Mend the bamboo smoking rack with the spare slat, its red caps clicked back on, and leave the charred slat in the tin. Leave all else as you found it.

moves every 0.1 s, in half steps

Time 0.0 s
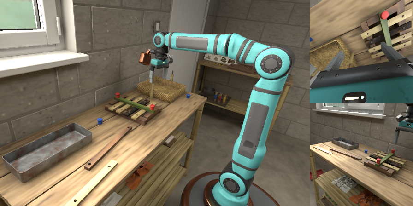C526 R521599520500600500433500426110

R501498499
E492511
E472536
E448568
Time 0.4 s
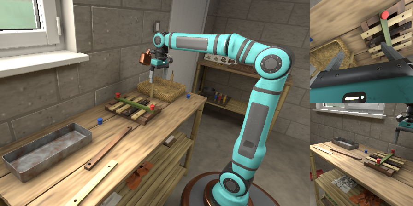C526 R521599520500600500433500426110

E429591
E426595
E441576
hold
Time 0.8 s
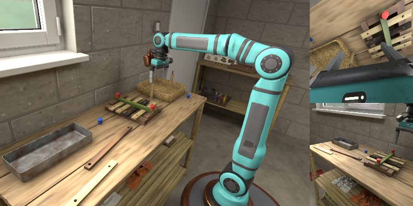C526 R521599520500600500433500426110

hold
hold
hold
hold
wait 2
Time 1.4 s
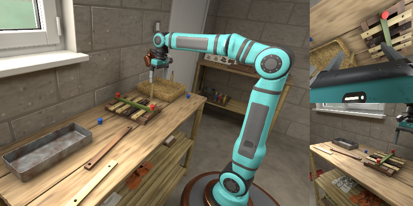C526 R521599520500600500433500426110

R498504480500500500460
R495510456500502500460
R487520420500502500460
R481528393500502500466
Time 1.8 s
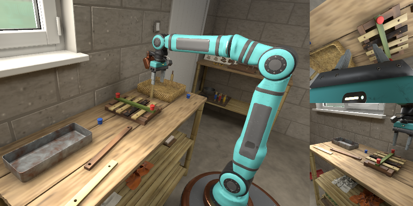C526 R520600514500600500432500426067

R480536377500502500500
R481542376
R483550396499504501500
R487554422
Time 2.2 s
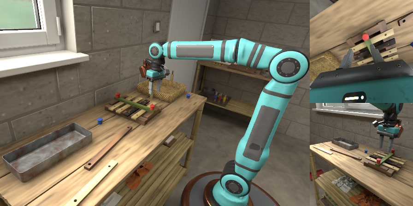C526 R516609492500600500431500428051

R493550455
R499542479
R502524493
R501510499
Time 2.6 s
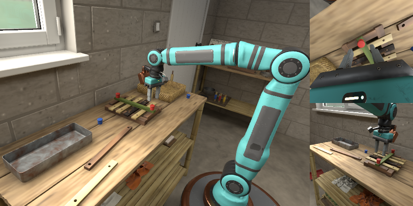C526 R515615488500600500431500428051

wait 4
R503498500
R504496499
hold
hold
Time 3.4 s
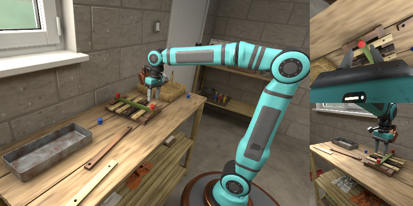C526 R515615488500600499431500428051

hold
hold
R500510500
R501526501
R501544501
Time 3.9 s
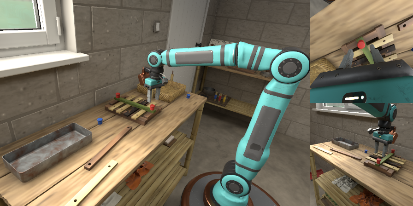C526 R515617488500600499431500428051

R501554501503500500500
R501554499
R501548499
R501534499
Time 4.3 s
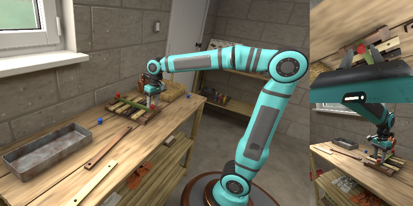C526 R515627488500600501431501428051

R503524500
R503512500
hold
hold
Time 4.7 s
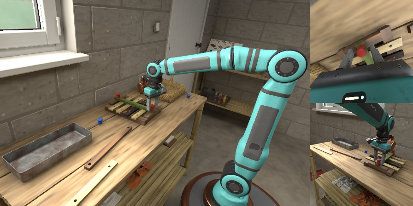C526 R515630488500600501431500428051

R501498499500500500460
R501498499500500500460
R501498499500500500460
R501498499500500500473
hold
R501494499
R501492499
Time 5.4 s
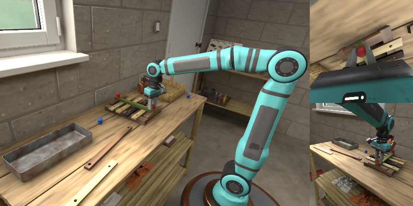C526 R515630488500600501431501428026

R501486499
R501484499
R503486500
hold
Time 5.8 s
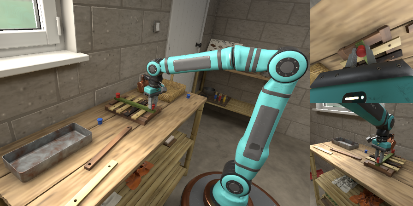C526 R515628488500600501431501428026

hold
hold
R500482500
R501464499
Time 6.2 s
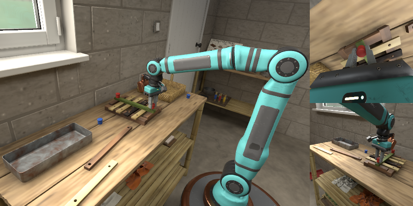C526 R515628488500600501431501428026

R506450492
R513454482
R523486464
R534522445
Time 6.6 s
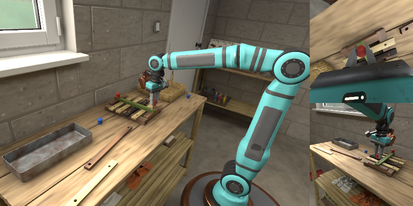C526 R517621485500600501431501428026

R542562431
R545586429
R538594444
R526586461
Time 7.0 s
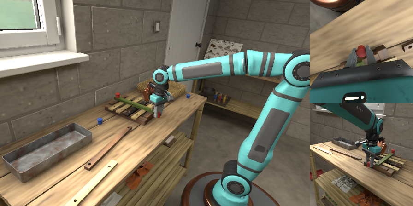C526 R524633475500600501431501428026

R515566480
R506546492
R503524497
hold
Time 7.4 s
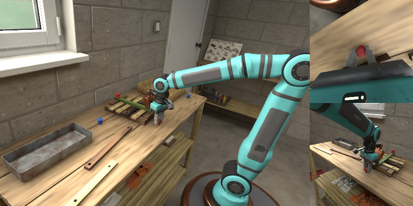C526 R525643473500600501431501428026

hold
hold
R501498499500500500524
hold
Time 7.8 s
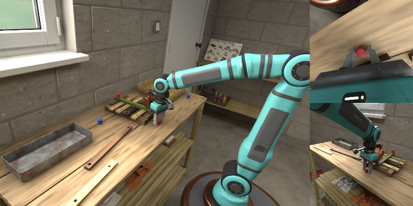C526 R525643473500600501431501428048

hold
hold
R501486501
R501466501
R497440503500498503500
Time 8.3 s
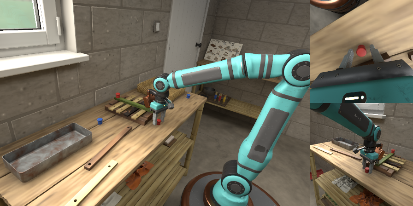C526 R525642473500600501431501428050

R489418508503496506500
R468408522505492509500
R441410542508490512500
R414424563509488513500
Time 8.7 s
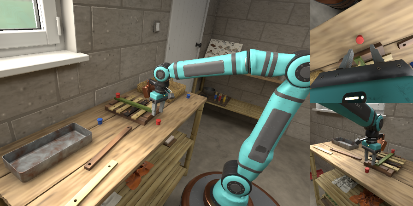C526 R521628476496600503433499425050

R397440576510488515500
R389456583512486514500
R386466585511486514500
R384474585512486516500
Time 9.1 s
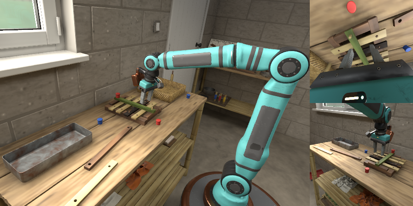C526 R505620487489599508439499421050

R384478586512486516500
R384480585512486516500
R384482586511486516500
R388484581510488515500
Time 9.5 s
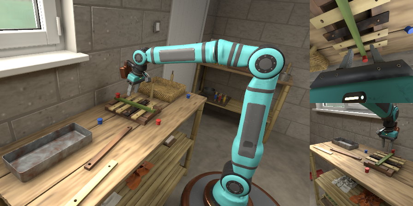C526 R482616504479597513446499416050

R400488573510490515500
R421494558509492511500
R444504540507494508500
R469506522503496505500
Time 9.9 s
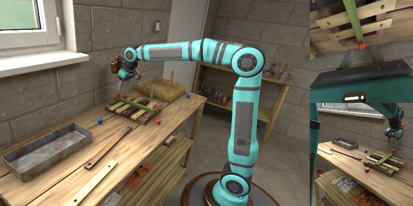C526 R467615515472595516451500413050

R487504510502498503500
R497500504
hold
hold
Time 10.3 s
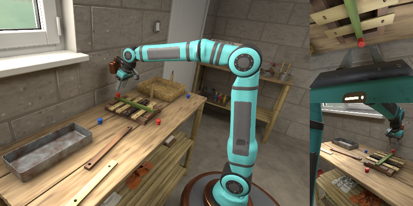C526 R465616516470594517452500412050

R499510503
R496524505
R490540508
R485550510
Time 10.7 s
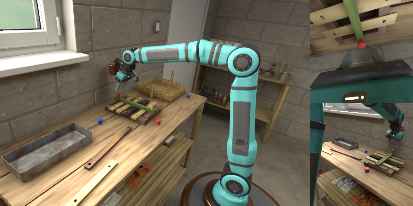C526 R464618516470594517452500412050

R484550509
R486542508
R491532505
R495522503
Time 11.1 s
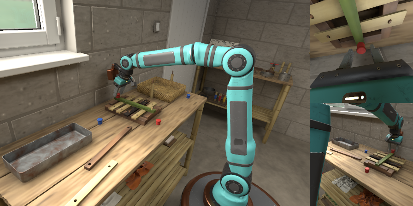C526 R461627518470594517452500412050

R499512503
hold
hold
R502498499500500500460
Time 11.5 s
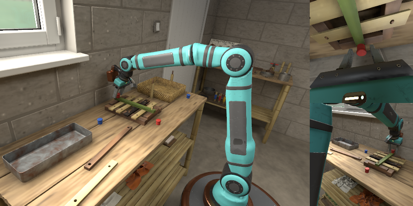C526 R461629518470594517452500412050

R502498499500500500460
R502498499500500500460
R502496499501500502472
hold
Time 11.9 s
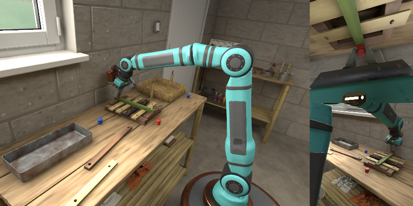C526 R461629518470594517452500412026

R502494499
R502490499500500500500
R502486499
R503482501
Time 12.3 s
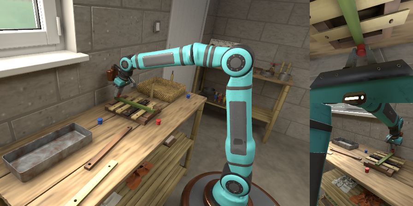C526 R461628518470594517452500412026

hold
hold
R502496499
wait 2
R502480499
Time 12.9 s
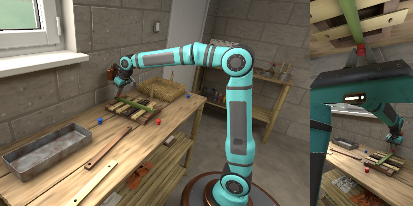C526 R461627518470594517452500412026

R501464497
R497452486
R490456469
R476480440
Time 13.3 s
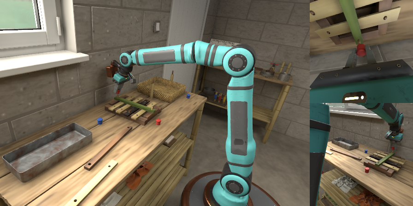C526 R460621517470594517452500412026

R463504413
R454522393
R451530383
R453532382
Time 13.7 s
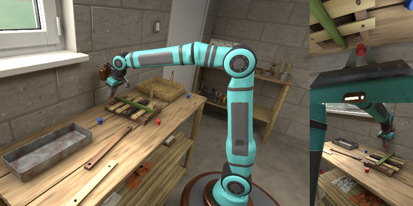C526 R453623500470594517452501413026

R452536385
R458544400
R467554420
R481564449
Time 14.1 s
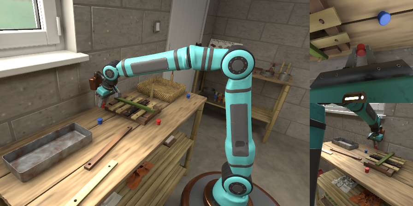C526 R445631483470594517452501412026

R492566473
R498556488
R500542496
R502520499
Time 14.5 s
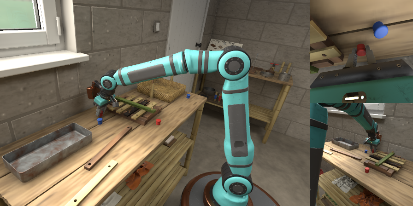C526 R444641479470594517452501412026

hold
hold
R503498501500500500524
hold
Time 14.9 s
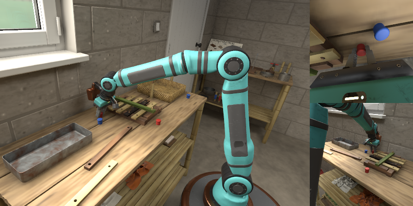C526 R444643479470594517452500412027

hold
hold
R504492500
R510478497
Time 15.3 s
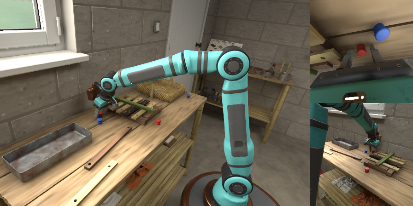C526 R444643479470594517452501412050

R517458493498500501496
R529430491496500497500
R543410495495500491500
R562410509492500486500
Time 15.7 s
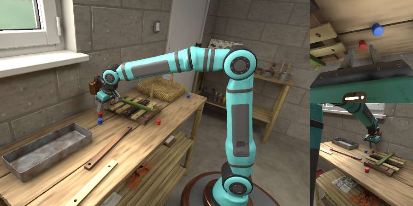C526 R449631478473595515452500412046

R577422528491500484500
R593442549489500481500
R602450565489500481500
R609456573488500479500
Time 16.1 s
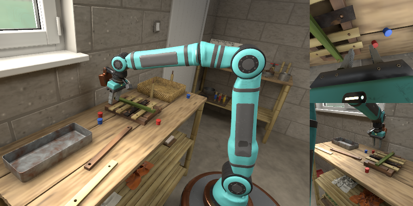C526 R464621486483598509452500412046

R610458576488500479500
R609460573488500479500
R602464569490500478500
R587474559492500482500
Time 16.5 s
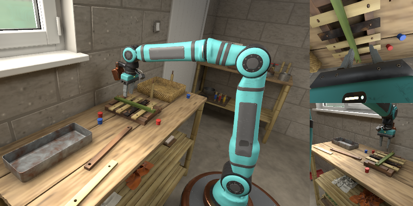C526 R481615498494600503452500412046

R569490547494500485500
R543508529495500491500
R521522514
hold
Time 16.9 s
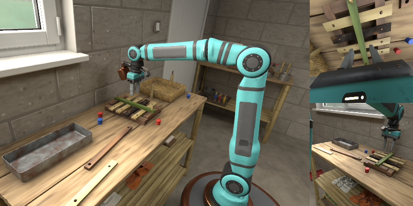C526 R488617503499600500452499412046

R503510501
hold
hold
R502512499
R502528499
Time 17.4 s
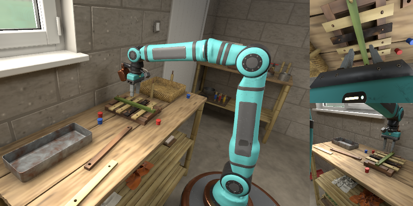C526 R488617503500600500452500412046

R502552499
R503566501
R503566501
R503556501
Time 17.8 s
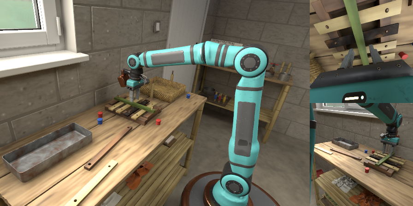C526 R488628503500600500452500412046

R502540499502500499500
R502528499
hold
hold
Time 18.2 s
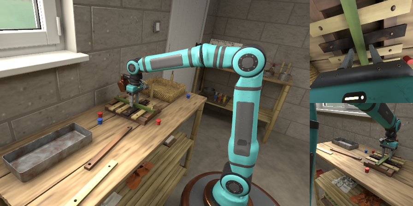C526 R488634503500600501452501412046

hold
R502498499500500500460
R502498499498500501460
R502498499498500501460
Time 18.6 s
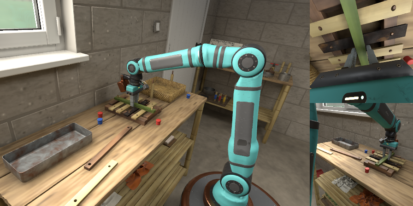C526 R488634503500600500452501412026

R503498501500500500475
hold
hold
R502498499
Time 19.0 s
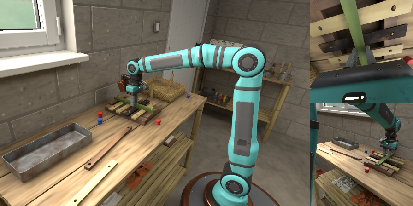C526 R488634503500600501452501412025

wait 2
R502480499
R502460499
R502438499
R506430499500502500500
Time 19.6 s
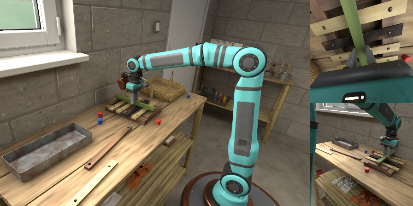C526 R488629503500600501452501412025

R522432499500510500500
R545440498500522500500
R574452497500534500500
R596462495500544500500
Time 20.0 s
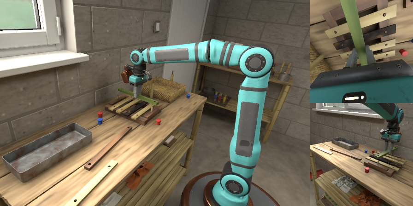C526 R493620503500600500445501416025

R610470494500548500500
R614476496500548500500
R615482494500548500500
R614490495500548500500
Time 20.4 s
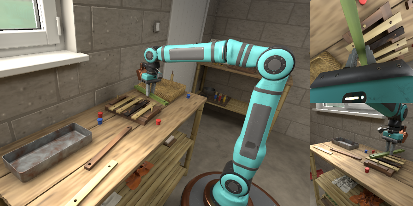C526 R513615502500600500422500437025

R616504493500548500500
R611520494500548500500
R601544495501548498500
R585566496501548498500
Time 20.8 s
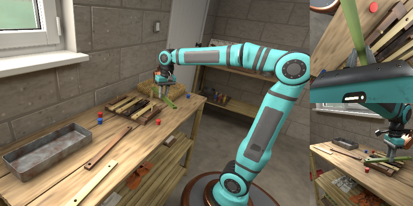C526 R530617501499600500409499459025

R564586496501548498500
R546598496500546500500
R527598499500542500500
R514588499500534500500
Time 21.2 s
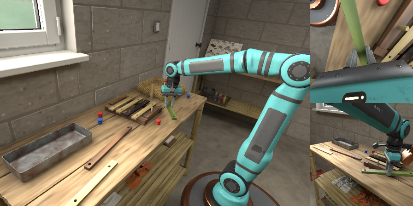C526 R541634501500600500401500489025

R506568499500522500500
R504546498
R502524498
hold
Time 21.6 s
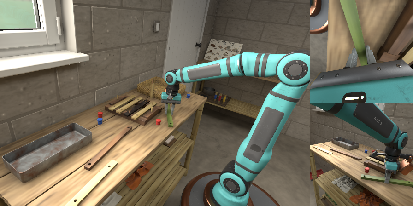C526 R541644501500600500400500498025

hold
hold
R500500500500500500521
hold
hold
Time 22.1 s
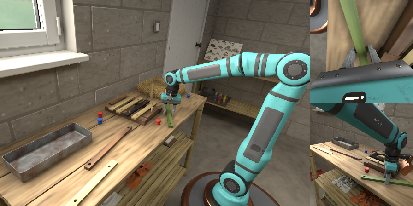C526 R541644501500600500400500498046

R502496498
R502486498500500500496
R502468498
R496442498502506500500
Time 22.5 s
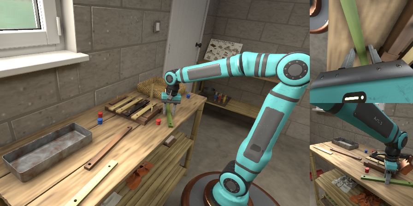C526 R541643501500600500400500498042

R484412498502516500500
R462398498500526500500
R436398499500532500500
R410418499500534500500
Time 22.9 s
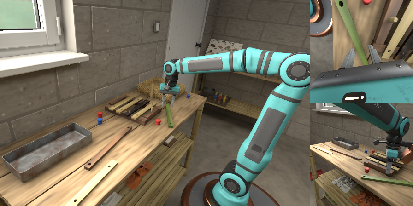C526 R536627501500600500401500511042

R389438498500534500500
R378458497500534502500
R372472496498534502500
R373482496499532502500
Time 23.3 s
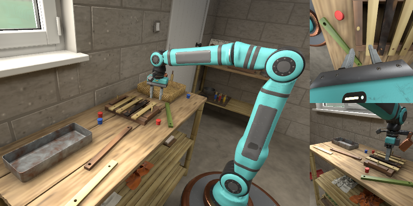C526 R516619501500600501405500530042

R379488496498530501500
R396494496500526500500
R420502497500522500500
R448510498501514502500
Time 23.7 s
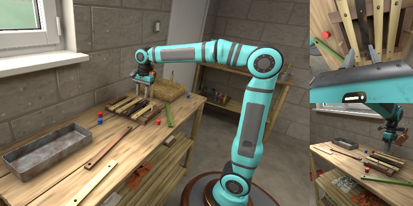C526 R498618500501600500411500545042

R475520499
R493520499
hold
hold
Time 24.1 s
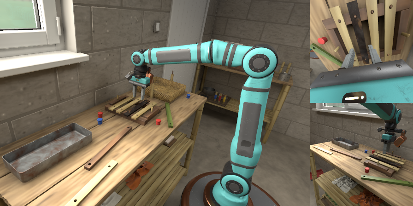C526 R494621500500600500412500548042

hold
hold
R502512499
R500526500
R500548500
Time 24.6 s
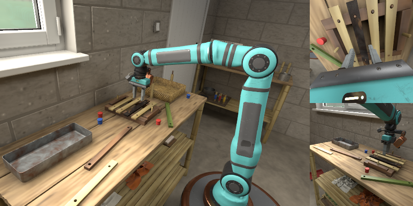C526 R494623500500600501412500548042

R503560501
R503560501
R504550500
R502534499
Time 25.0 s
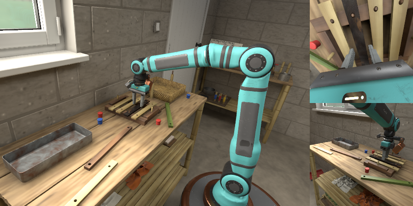C526 R494633500500600500412500548042

R502524499
R502514499
hold
hold
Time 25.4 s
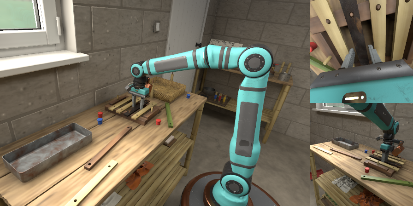C526 R494637500500600500412500548042

R502496499500502500460
R502496499500502500460
R502496499500500500466
hold
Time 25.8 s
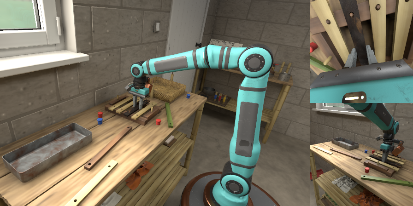C526 R494637500500600500413500549029

hold
hold
R502486499
R502472499
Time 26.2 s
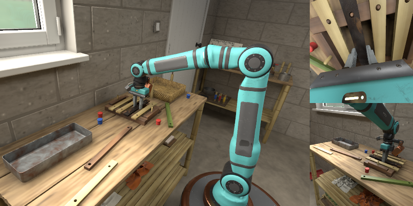C526 R494636500500600500412500548029

R502458499
R499452498
R491452487
R477454471498502501500
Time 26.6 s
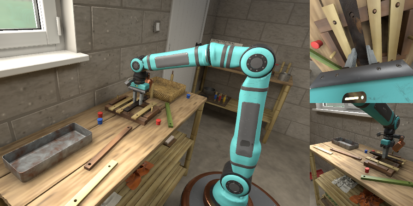C526 R493628499500600500412500548029

R458460443
R440466421500502500500
R426474404500502500500
R422478397
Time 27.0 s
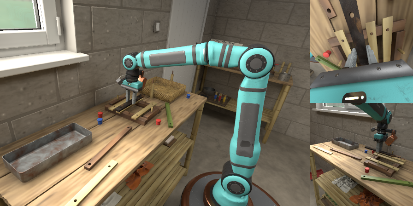C526 R483623486500600501413500549029

R421482397498502501500
R421484398498502501500
R421486398498504501500
R422488397
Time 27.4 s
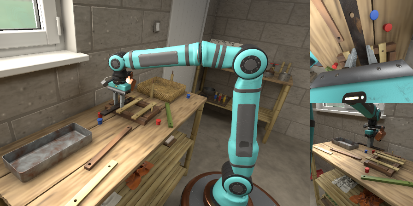C526 R469621469500600500414500551029

R422488398
R423486397500502500500
R421486398
R422486397498504501500
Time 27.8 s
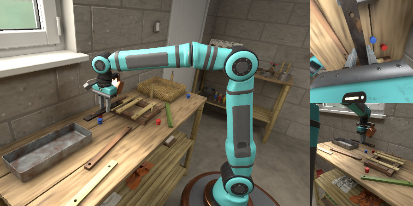C526 R455619451501600501414500552029

R422486398
R421486398
R422486398498502501500
R424488401500502500500
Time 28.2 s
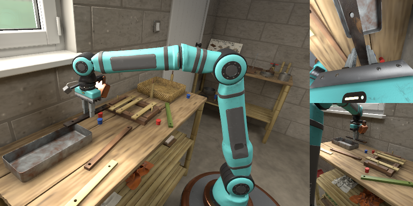C526 R442617434501600500415500553029

R432488410
R441490421
R458490441498502501500
R470492460
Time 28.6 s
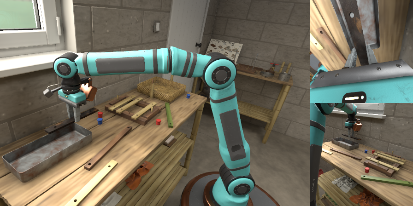C526 R432616421501600500416500554029

R486494478
hold
hold
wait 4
R504496502
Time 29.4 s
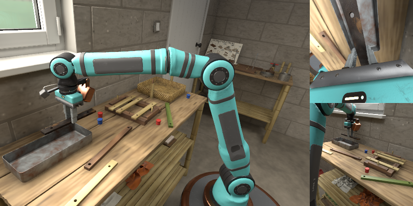C526 R430616419500600500416500554029

hold
hold
hold
hold
R491504487
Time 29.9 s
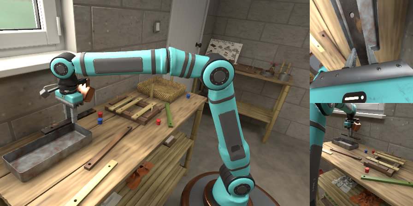C526 R430616419500600500416500554029

R479512471
R460528445
R445540426
R441552419501500502500
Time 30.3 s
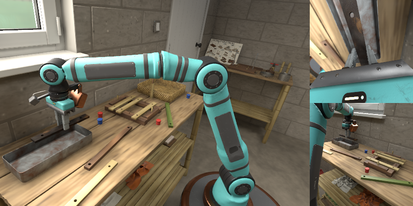C526 R423621410501600500416500554029

R446560428
R463568450
R480574473
R495574489
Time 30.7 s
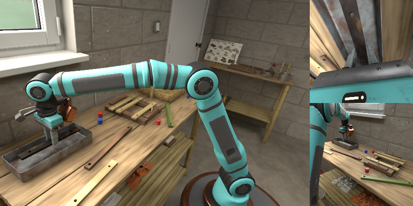C526 R416633402500600501416500554029

R501570497
R503554501
R503538501
R503518501
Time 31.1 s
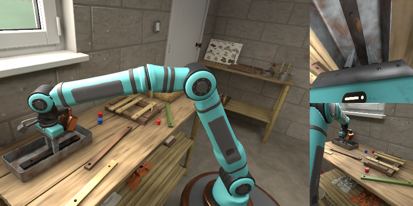C526 R416643402500600501416500554029

hold
hold
R502498499500500500515
hold
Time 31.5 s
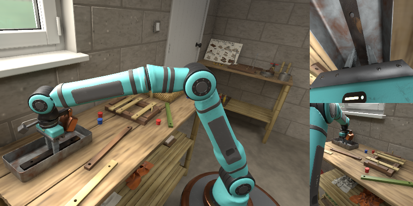C526 R416643402500600501416500554039

hold
hold
R503492501
R503478501
R503458501
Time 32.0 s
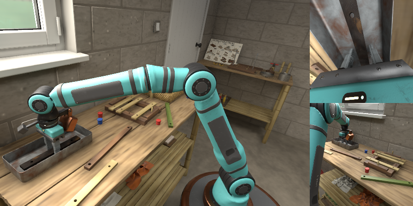C526 R416643402500600501416500554044

R503436501
R504424499500500500508
R513428491500498500500
R529440481
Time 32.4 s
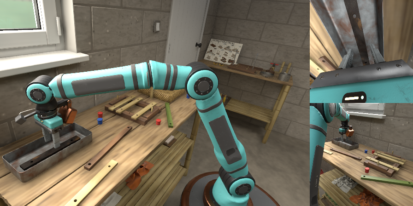C526 R417633402500600501416500554052

R556454461500496500500
R582462446500494500500
R600470434500492500500
R609476430500492500500
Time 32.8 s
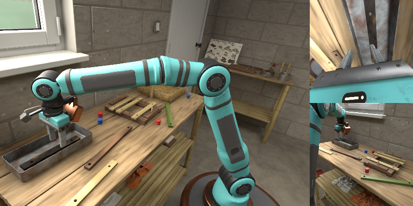C526 R426626395500600501415500552052

R611482428500494500500
R613484427500494500500
R612488426498492501500
R610490426
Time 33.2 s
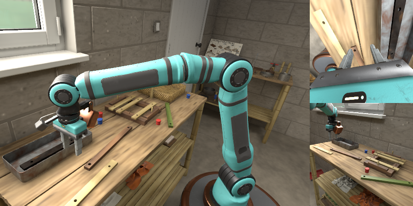C526 R447623381500600501412499548052

R606496430499492498500
R598502437499494498500
R580512449499494498500
R558520464
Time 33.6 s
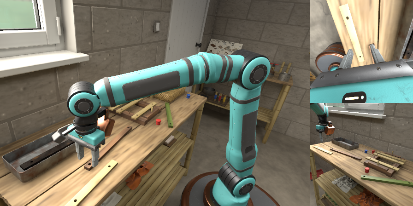C526 R463624370500600500411500545052

R532526479500498500500
R515528490
R505522497
hold
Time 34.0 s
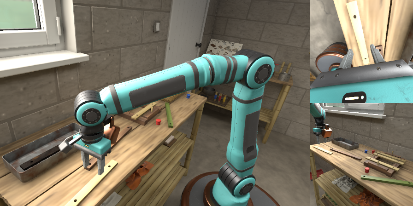C526 R467628367500600501410500544052

hold
hold
R503510501
R502524499
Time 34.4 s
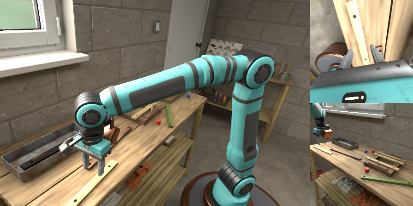C526 R467630368500600500410500544052

R502546499
R502558499
R503558501498498501500
R503548501
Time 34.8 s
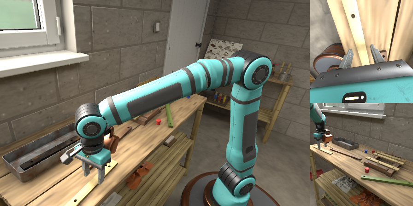C526 R467638367500600500410500544052

R503536501
R503524501500500500500
R502514499
hold
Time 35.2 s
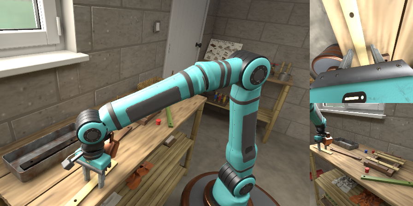C526 R467644368500600500410500543052

hold
R503496501500500500460
R503496501500500500460
R503496501500500500460
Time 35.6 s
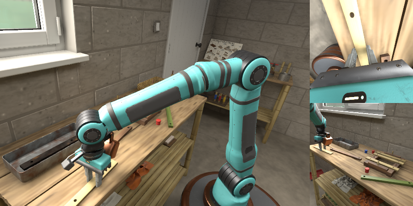C526 R467644368500600500410500543029

R502498499500500500471
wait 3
R503484501
R503470507
R509456527
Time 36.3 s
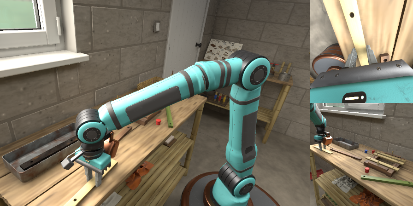C526 R467643368500600500410500543029

R514454551
R520458584500502500500
R525464608
R527470625
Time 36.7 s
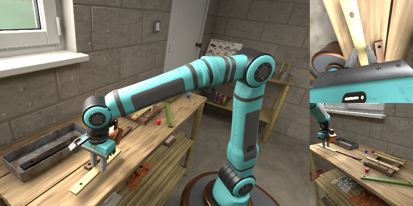C526 R469636379500600499410500544029

R527474629
R528478631503502501500
R530480630
R529480631
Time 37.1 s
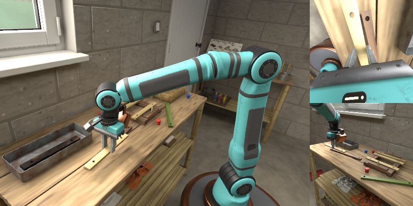C526 R473633399500600499410500544029

R529482631500502500500
R528482632
R530482631
R530482630503502501500
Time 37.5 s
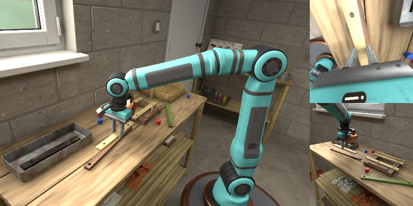C526 R478630423500600499411500545029

R529482631
R529482631
R528482632502502499500
R530482631
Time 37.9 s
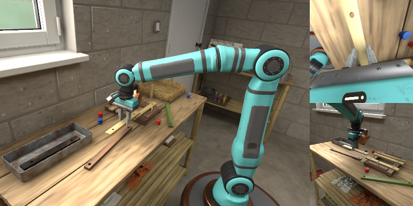C526 R482627443500600499411500546029

R528482632
R529482632
R529484632
R529486632503502501500
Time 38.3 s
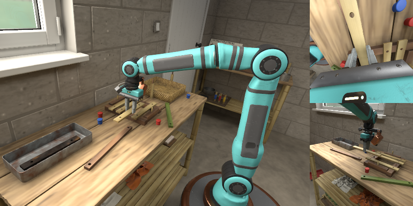C526 R487625468500600499412500547029

R529488632
R527490628
R526496620500502500500
R523504601
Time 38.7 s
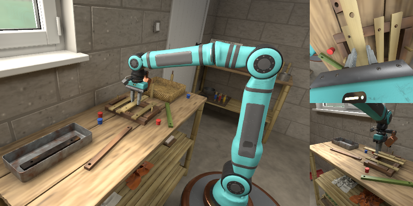C526 R492623489500600500412500547029

R518512579
R511520549
R506524524
R504518507
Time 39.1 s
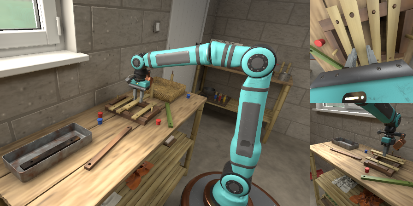C526 R494626500500600499412500548029

hold
R502500499
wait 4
R501498497
hold
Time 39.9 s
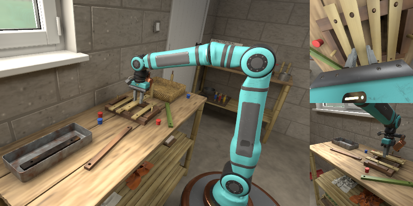C526 R494628500500600500412500548029

hold
hold
hold
R503510501
R503522501
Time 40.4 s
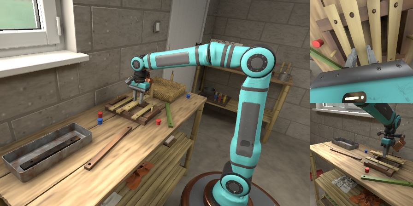C526 R494628500500600500412500548029

R503528501502500499500
R503526501
R502520499
R502518499
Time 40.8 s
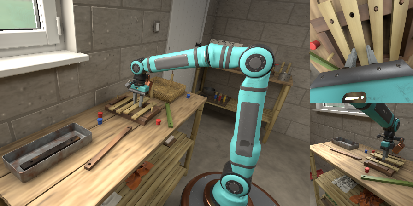C526 R494633500500600500412500548029

R502518499
R503518501
R503514501
hold
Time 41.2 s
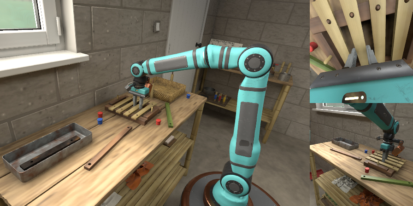C526 R494637500500600500412500548029

hold
hold
R500500500500500500511
hold
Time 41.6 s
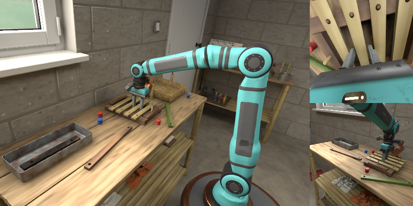C526 R494637500500600500412500548040

hold
hold
R502488499
R502474499
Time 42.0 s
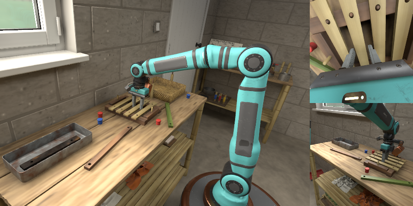C526 R494636500500600500412500548040

R511460499500496500506
R525454500500490500500
R553456501500482500500
R582458502500472500500
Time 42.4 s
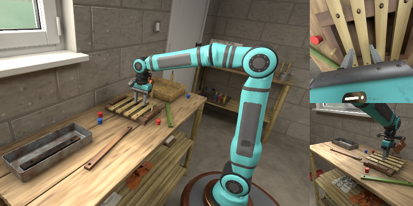C526 R499629500500600500409500542046

R607466501500466500500
R621472502500464500500
R627478502500462500500
R626482502500462500500
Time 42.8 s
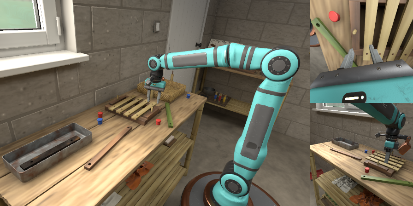C526 R519625501500600500402500522046

R622486500500464500500
R612490501500466500500
R595496501502472500500
R572502502502478498500
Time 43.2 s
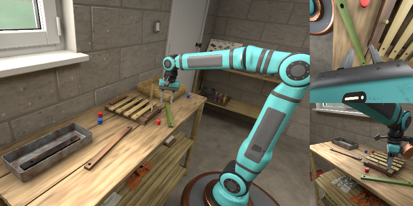C526 R537624501499600500400499503046

R548510500502486498500
R524520500500492498500
R510520498
hold
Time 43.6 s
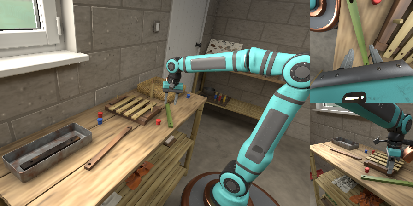C526 R541627501500600500400500498046

hold
hold
hold
R500512498
R500530498
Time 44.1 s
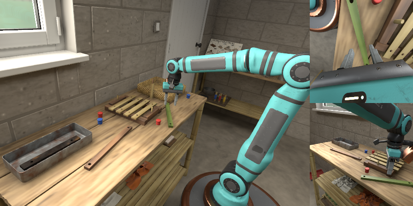C526 R541628501500600500400500498046

R500554498
R500566500
R502564500
R502554500
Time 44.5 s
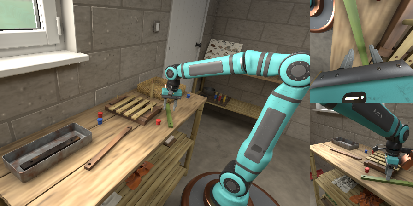C526 R541638501500600500400500498046

R502540498
R502528498
R500516498
hold
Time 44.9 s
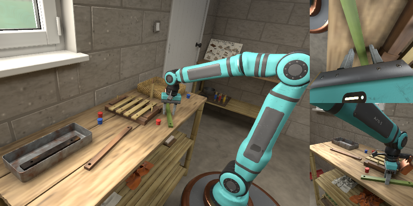C526 R541644501500600500400500498046

hold
R502498498500502502460
R502496500500502502460
R502496500500500500460
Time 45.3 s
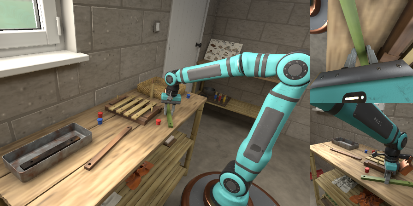C526 R541644501500600500400500498026

R500498500500500500475
hold
R502498498
hold
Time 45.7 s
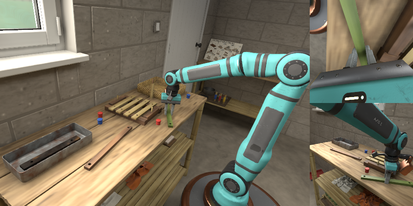C526 R541644501500600500400500498025

hold
hold
R500480500500496500500
R500458500500492500500
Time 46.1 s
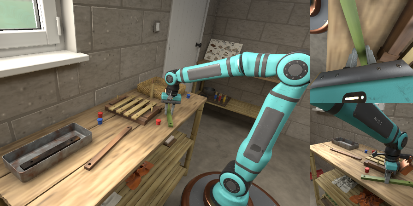C526 R541644501500600500400500498025

R496428498500480500500
R492410498500468500500
R480400499500460500500
R466400500500456500500
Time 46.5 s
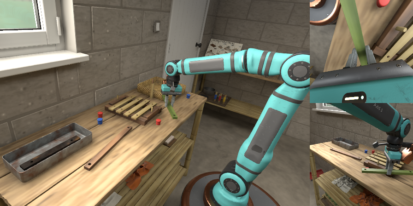C526 R540631501500600500402500483025

R447408501500456500500
R432422502500456500500
R415442503500456500500
R404460503500456500500
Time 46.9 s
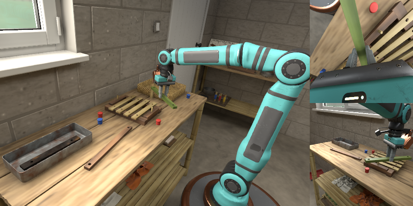C526 R527616501500600500411500455025

R398478505500456500500
R395492504499456502500
R395502504499456502500
R394508502499456502500
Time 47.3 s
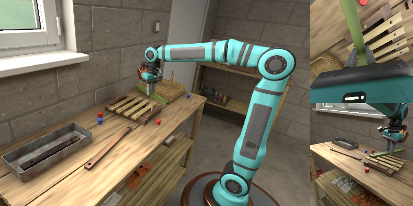C526 R509615502500600500426500433025

R395512503502456501500
R400518503501456501500
R412524501501460501500
R430528502498466501500
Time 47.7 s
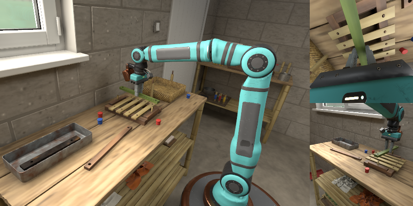C526 R492618503500600501445501417025

R457532501498478501500
R479528501498488501500
R497520499
hold
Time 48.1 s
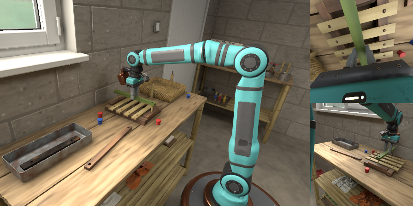C526 R488623503500600500452500413025

hold
hold
R501506502
R502516503503500501500
R504522503
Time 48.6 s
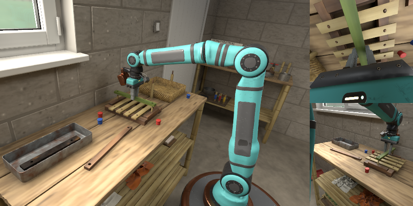C526 R488625503500600500451500413025

R503524501
R502528499
R502534499
R502536499
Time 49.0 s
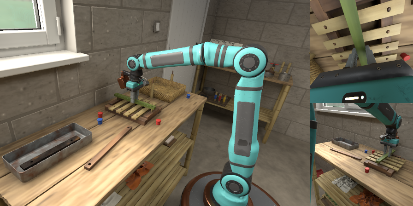C526 R488630503500600501451501413025

R502532499
R502522499
hold
hold
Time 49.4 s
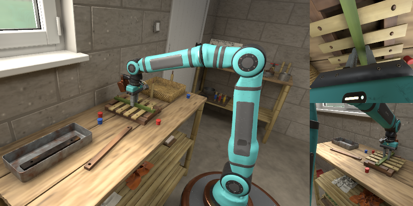C526 R488634503500600501451501413025

hold
R503498501500500500521
hold
hold
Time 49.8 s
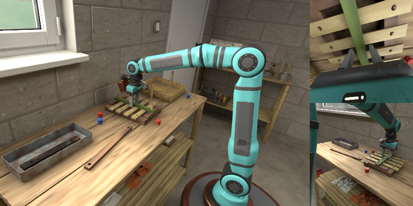C526 R488634503500600501451501413046

hold
R502488499
R502474499
R508462493500500500504
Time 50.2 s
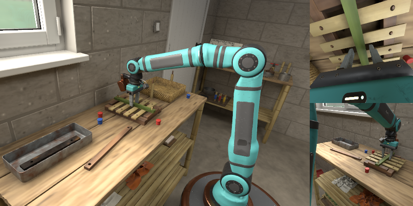C526 R488632503500600501451501413046

R519456485
R540456469
R565460448
R583468431
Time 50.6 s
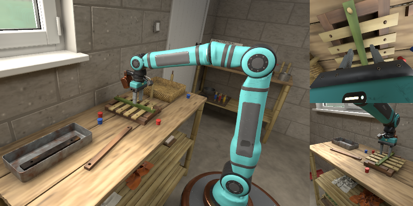C526 R495626498500600501451501413050

R594476423
R597482419
R600488420
R596492422
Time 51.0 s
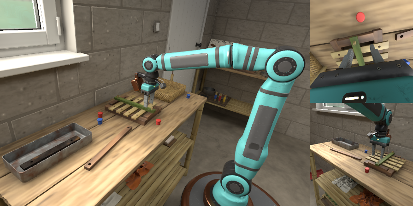C526 R512623484500600501451501413050

R590500427
R575508438
R556520453
R536528471
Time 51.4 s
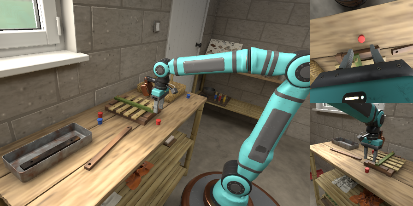C526 R524625474500600501451501413050

R517532486
R508524493
R502514499
hold
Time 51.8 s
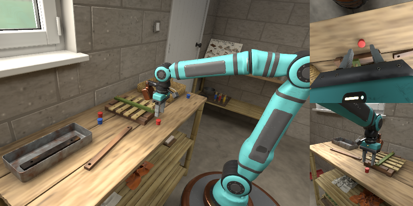C526 R525629473500600501451501413050

hold
R502498499
hold
R502508499
R502528499498500501500
R501550497
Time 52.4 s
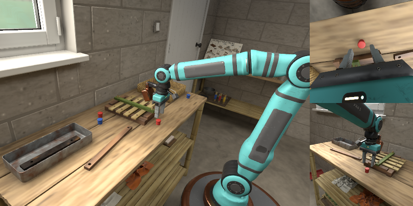C526 R525632473500600500451500413050

R503564496
R501562497
R503548498
R502530499
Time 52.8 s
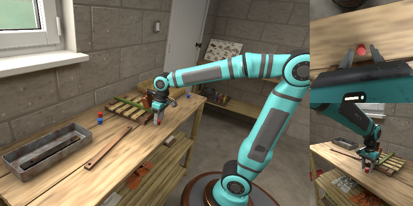C526 R525642473500600500451500413050

hold
hold
hold
R502498499500500500460
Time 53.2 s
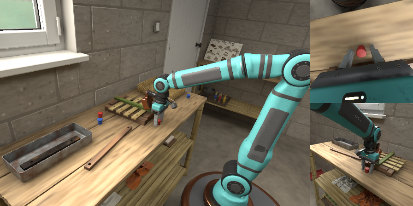C526 R525643473500600500451500413048

R502498499500500500460
R502498499500500500463
hold
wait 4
R501478502
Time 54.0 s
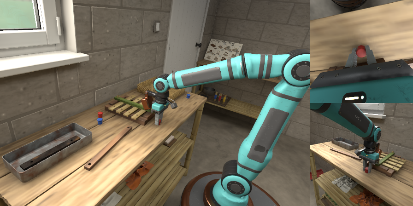C526 R525643472500600500451500413026

R499456503
R493424516
R483406530
R469400551
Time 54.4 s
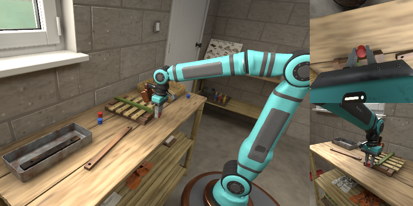C526 R524633475500600500451500413026

R459408566
R456428570
R462448563
R477478540
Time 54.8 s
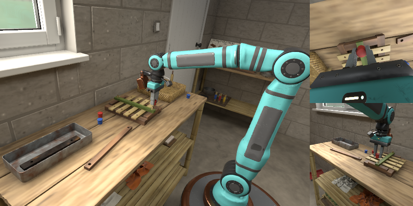C526 R516620487500600499451499413026

R488502520
R498512505
R501508502
hold
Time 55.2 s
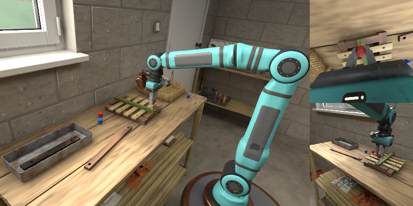C526 R515621488500600500451500413026

hold
hold
R502510499
R502520499
R502526499
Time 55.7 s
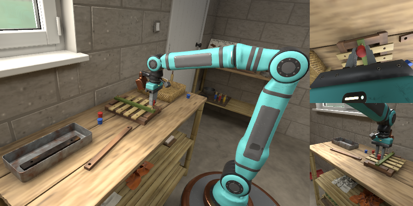C526 R515623488500600500451500413026

R502524499
R502520499
R502518499
R502520499
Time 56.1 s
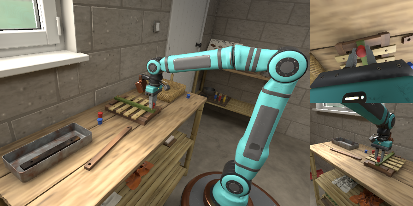C526 R515627488500600500451500413026

R502522499
R502522499
R500520500
R502520499
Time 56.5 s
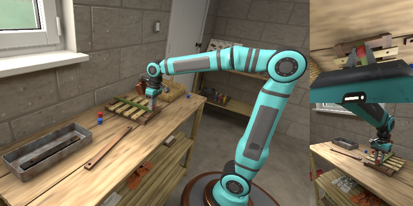C526 R515630488500600500451500413026

R500524500
hold
hold
R502510499
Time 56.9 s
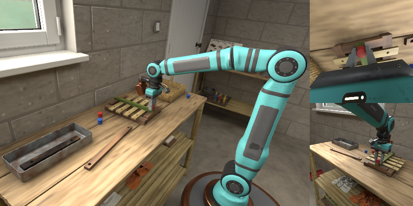C526 R515630488500600500451500413026

R502498499
R502492499
R502488499
hold
R502488499
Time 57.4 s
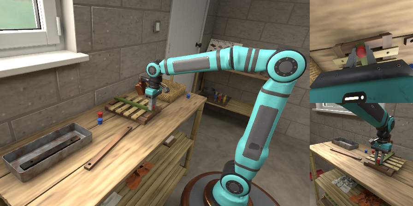C526 R515630489500600500451500413026

hold
hold
hold
R502500499
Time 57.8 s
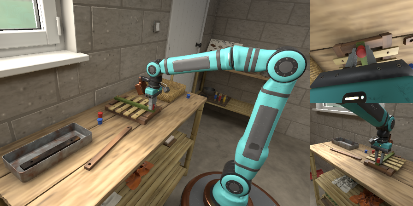C526 R515630488500600500451500413026

R502504499501498502524
R502506499
hold
hold
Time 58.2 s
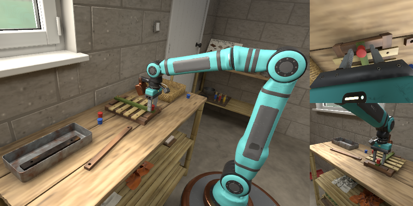C526 R515631488499600500452500412050

R502496499
R502478499
R502460499
R495442498501500502500
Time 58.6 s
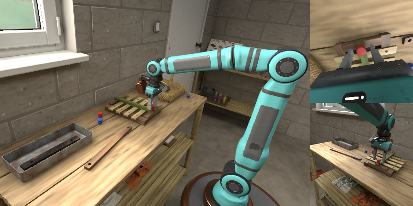C526 R515628488499600500452500412050

R482438496502500504500
R451448490504500507500
R418460483507500512500
R389478476508500514500
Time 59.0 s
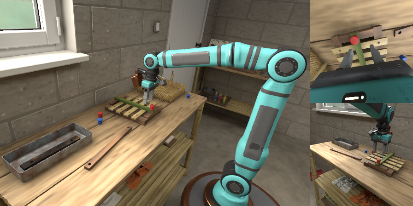C526 R506619487495600503452500412050

R374490473509500516500
R366504471510500518500
R366510471510500518500
R366514471511500519500
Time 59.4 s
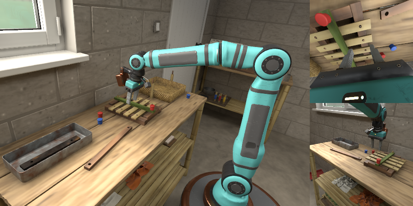C526 R483619482486599508452501412050

R367516473508500519500
R367522473509500520500
R368524476508500519500
R382530480510500518500
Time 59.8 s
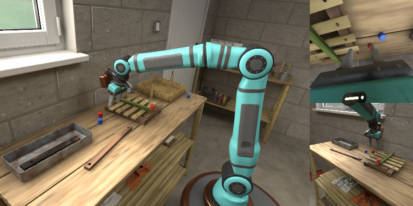C526 R460623478476596513452500412050

R400530484508500514500
R432530492506500511500
R458526498502500508500
R483518502
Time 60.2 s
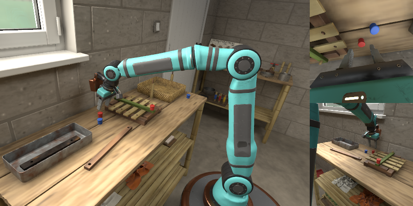C526 R448629476471594516452500412050

hold
R503498501501500502500
hold
R502496499
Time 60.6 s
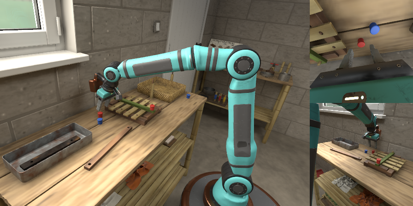C526 R448629476470594517452500412050

R500500500
R496516505
R490536510
R484554513
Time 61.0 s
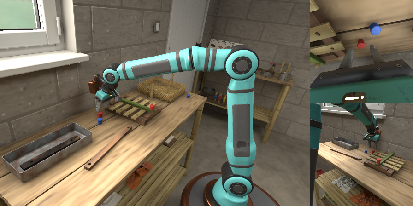C526 R447633477470594517452500412050

R482560512
R484552509
R489536506
R496520505
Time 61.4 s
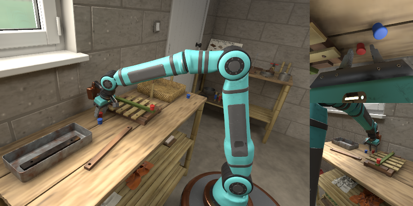C526 R444641479470594517452500412050

hold
hold
R502496499500500500460
R502496499500500500460
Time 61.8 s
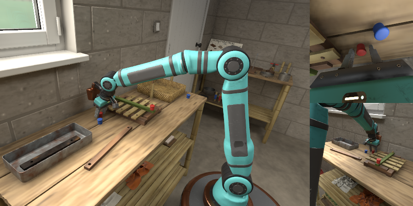C526 R444642479470594517452500412033

R502496499500500500460
R503498501500500500473
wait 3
R503478501
R504456503
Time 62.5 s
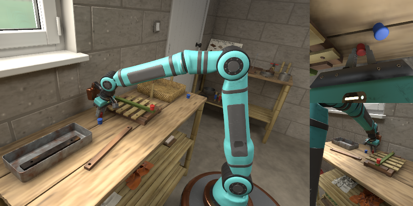C526 R443642479470594516452500412026

R509430516
R518420533
R529424562
R540436585
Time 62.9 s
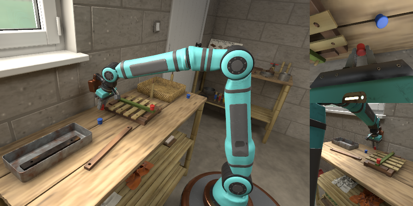C526 R445632482470594517452500412026

R547444607
R552452615
R552454615
R550456612
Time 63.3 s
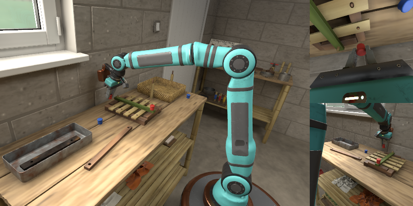C526 R454622502470594516452500412026

R546464600
R539476584
R528496555
R515512528
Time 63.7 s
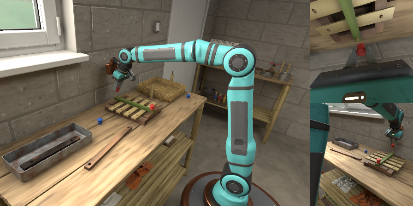C526 R460618517470594516452500412026

hold
R503508501
hold
hold
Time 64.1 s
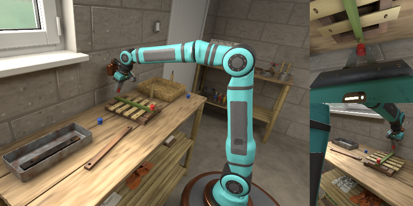C526 R461620518470594517452500412026

hold
R503508501
R503520501
R503526501
R502524499
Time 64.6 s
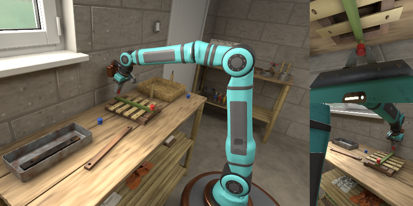C526 R461622519470594517452500412026

R502520499
R502518499
R502520499
R502520499
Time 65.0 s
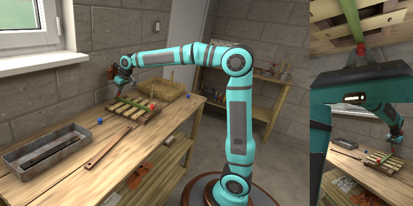C526 R461627518470594517452500412026

R500520500
R501520502
R499518503
R498520501
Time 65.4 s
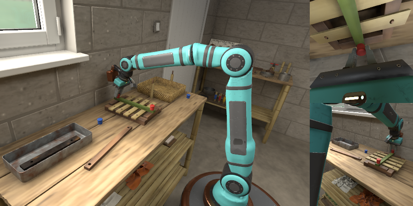C526 R461629518470594517452500412026

R498522501
R498520501
R500510500
R502500499
R502494499
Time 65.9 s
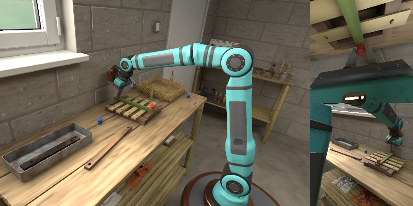C526 R461629518470594517452500412026

R502490499
hold
hold
R504490500
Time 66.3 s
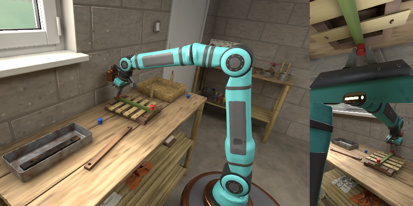C526 R460629518470594516452500412026

hold
hold
R502498499
R502502499500500500524
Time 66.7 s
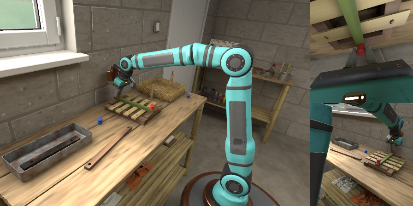C526 R461629518470594517452500412026

hold
hold
hold
R504496500
R510480497
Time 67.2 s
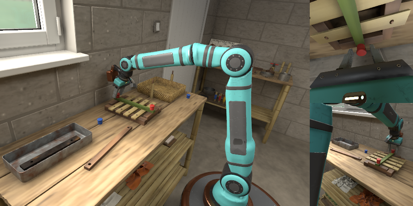C526 R461629518470594517452500412050

R517458493500500500510
R530436484
R546422475
R568418462
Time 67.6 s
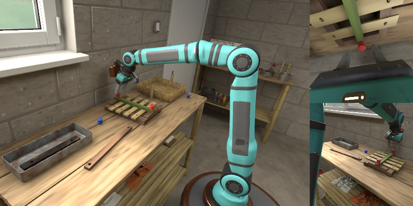C526 R465621516470594517452500412060

R589416454
R601420447
R604424445
R596434447
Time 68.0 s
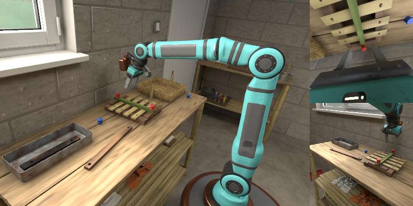C526 R482606507470594517452500412060

R584444454
R565458464
R546470475
R526482486
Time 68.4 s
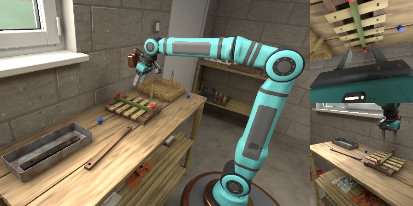C526 R493599501470594517452500412060

hold
hold
hold
hold
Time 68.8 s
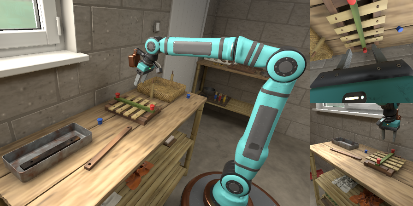C526 R493599501470594517452500412060

hold
hold
hold
hold
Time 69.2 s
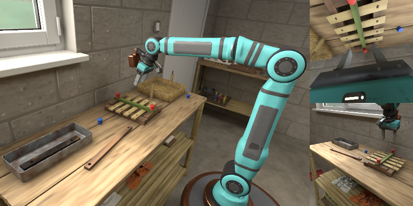C526 R493599501470594517452500412060

done
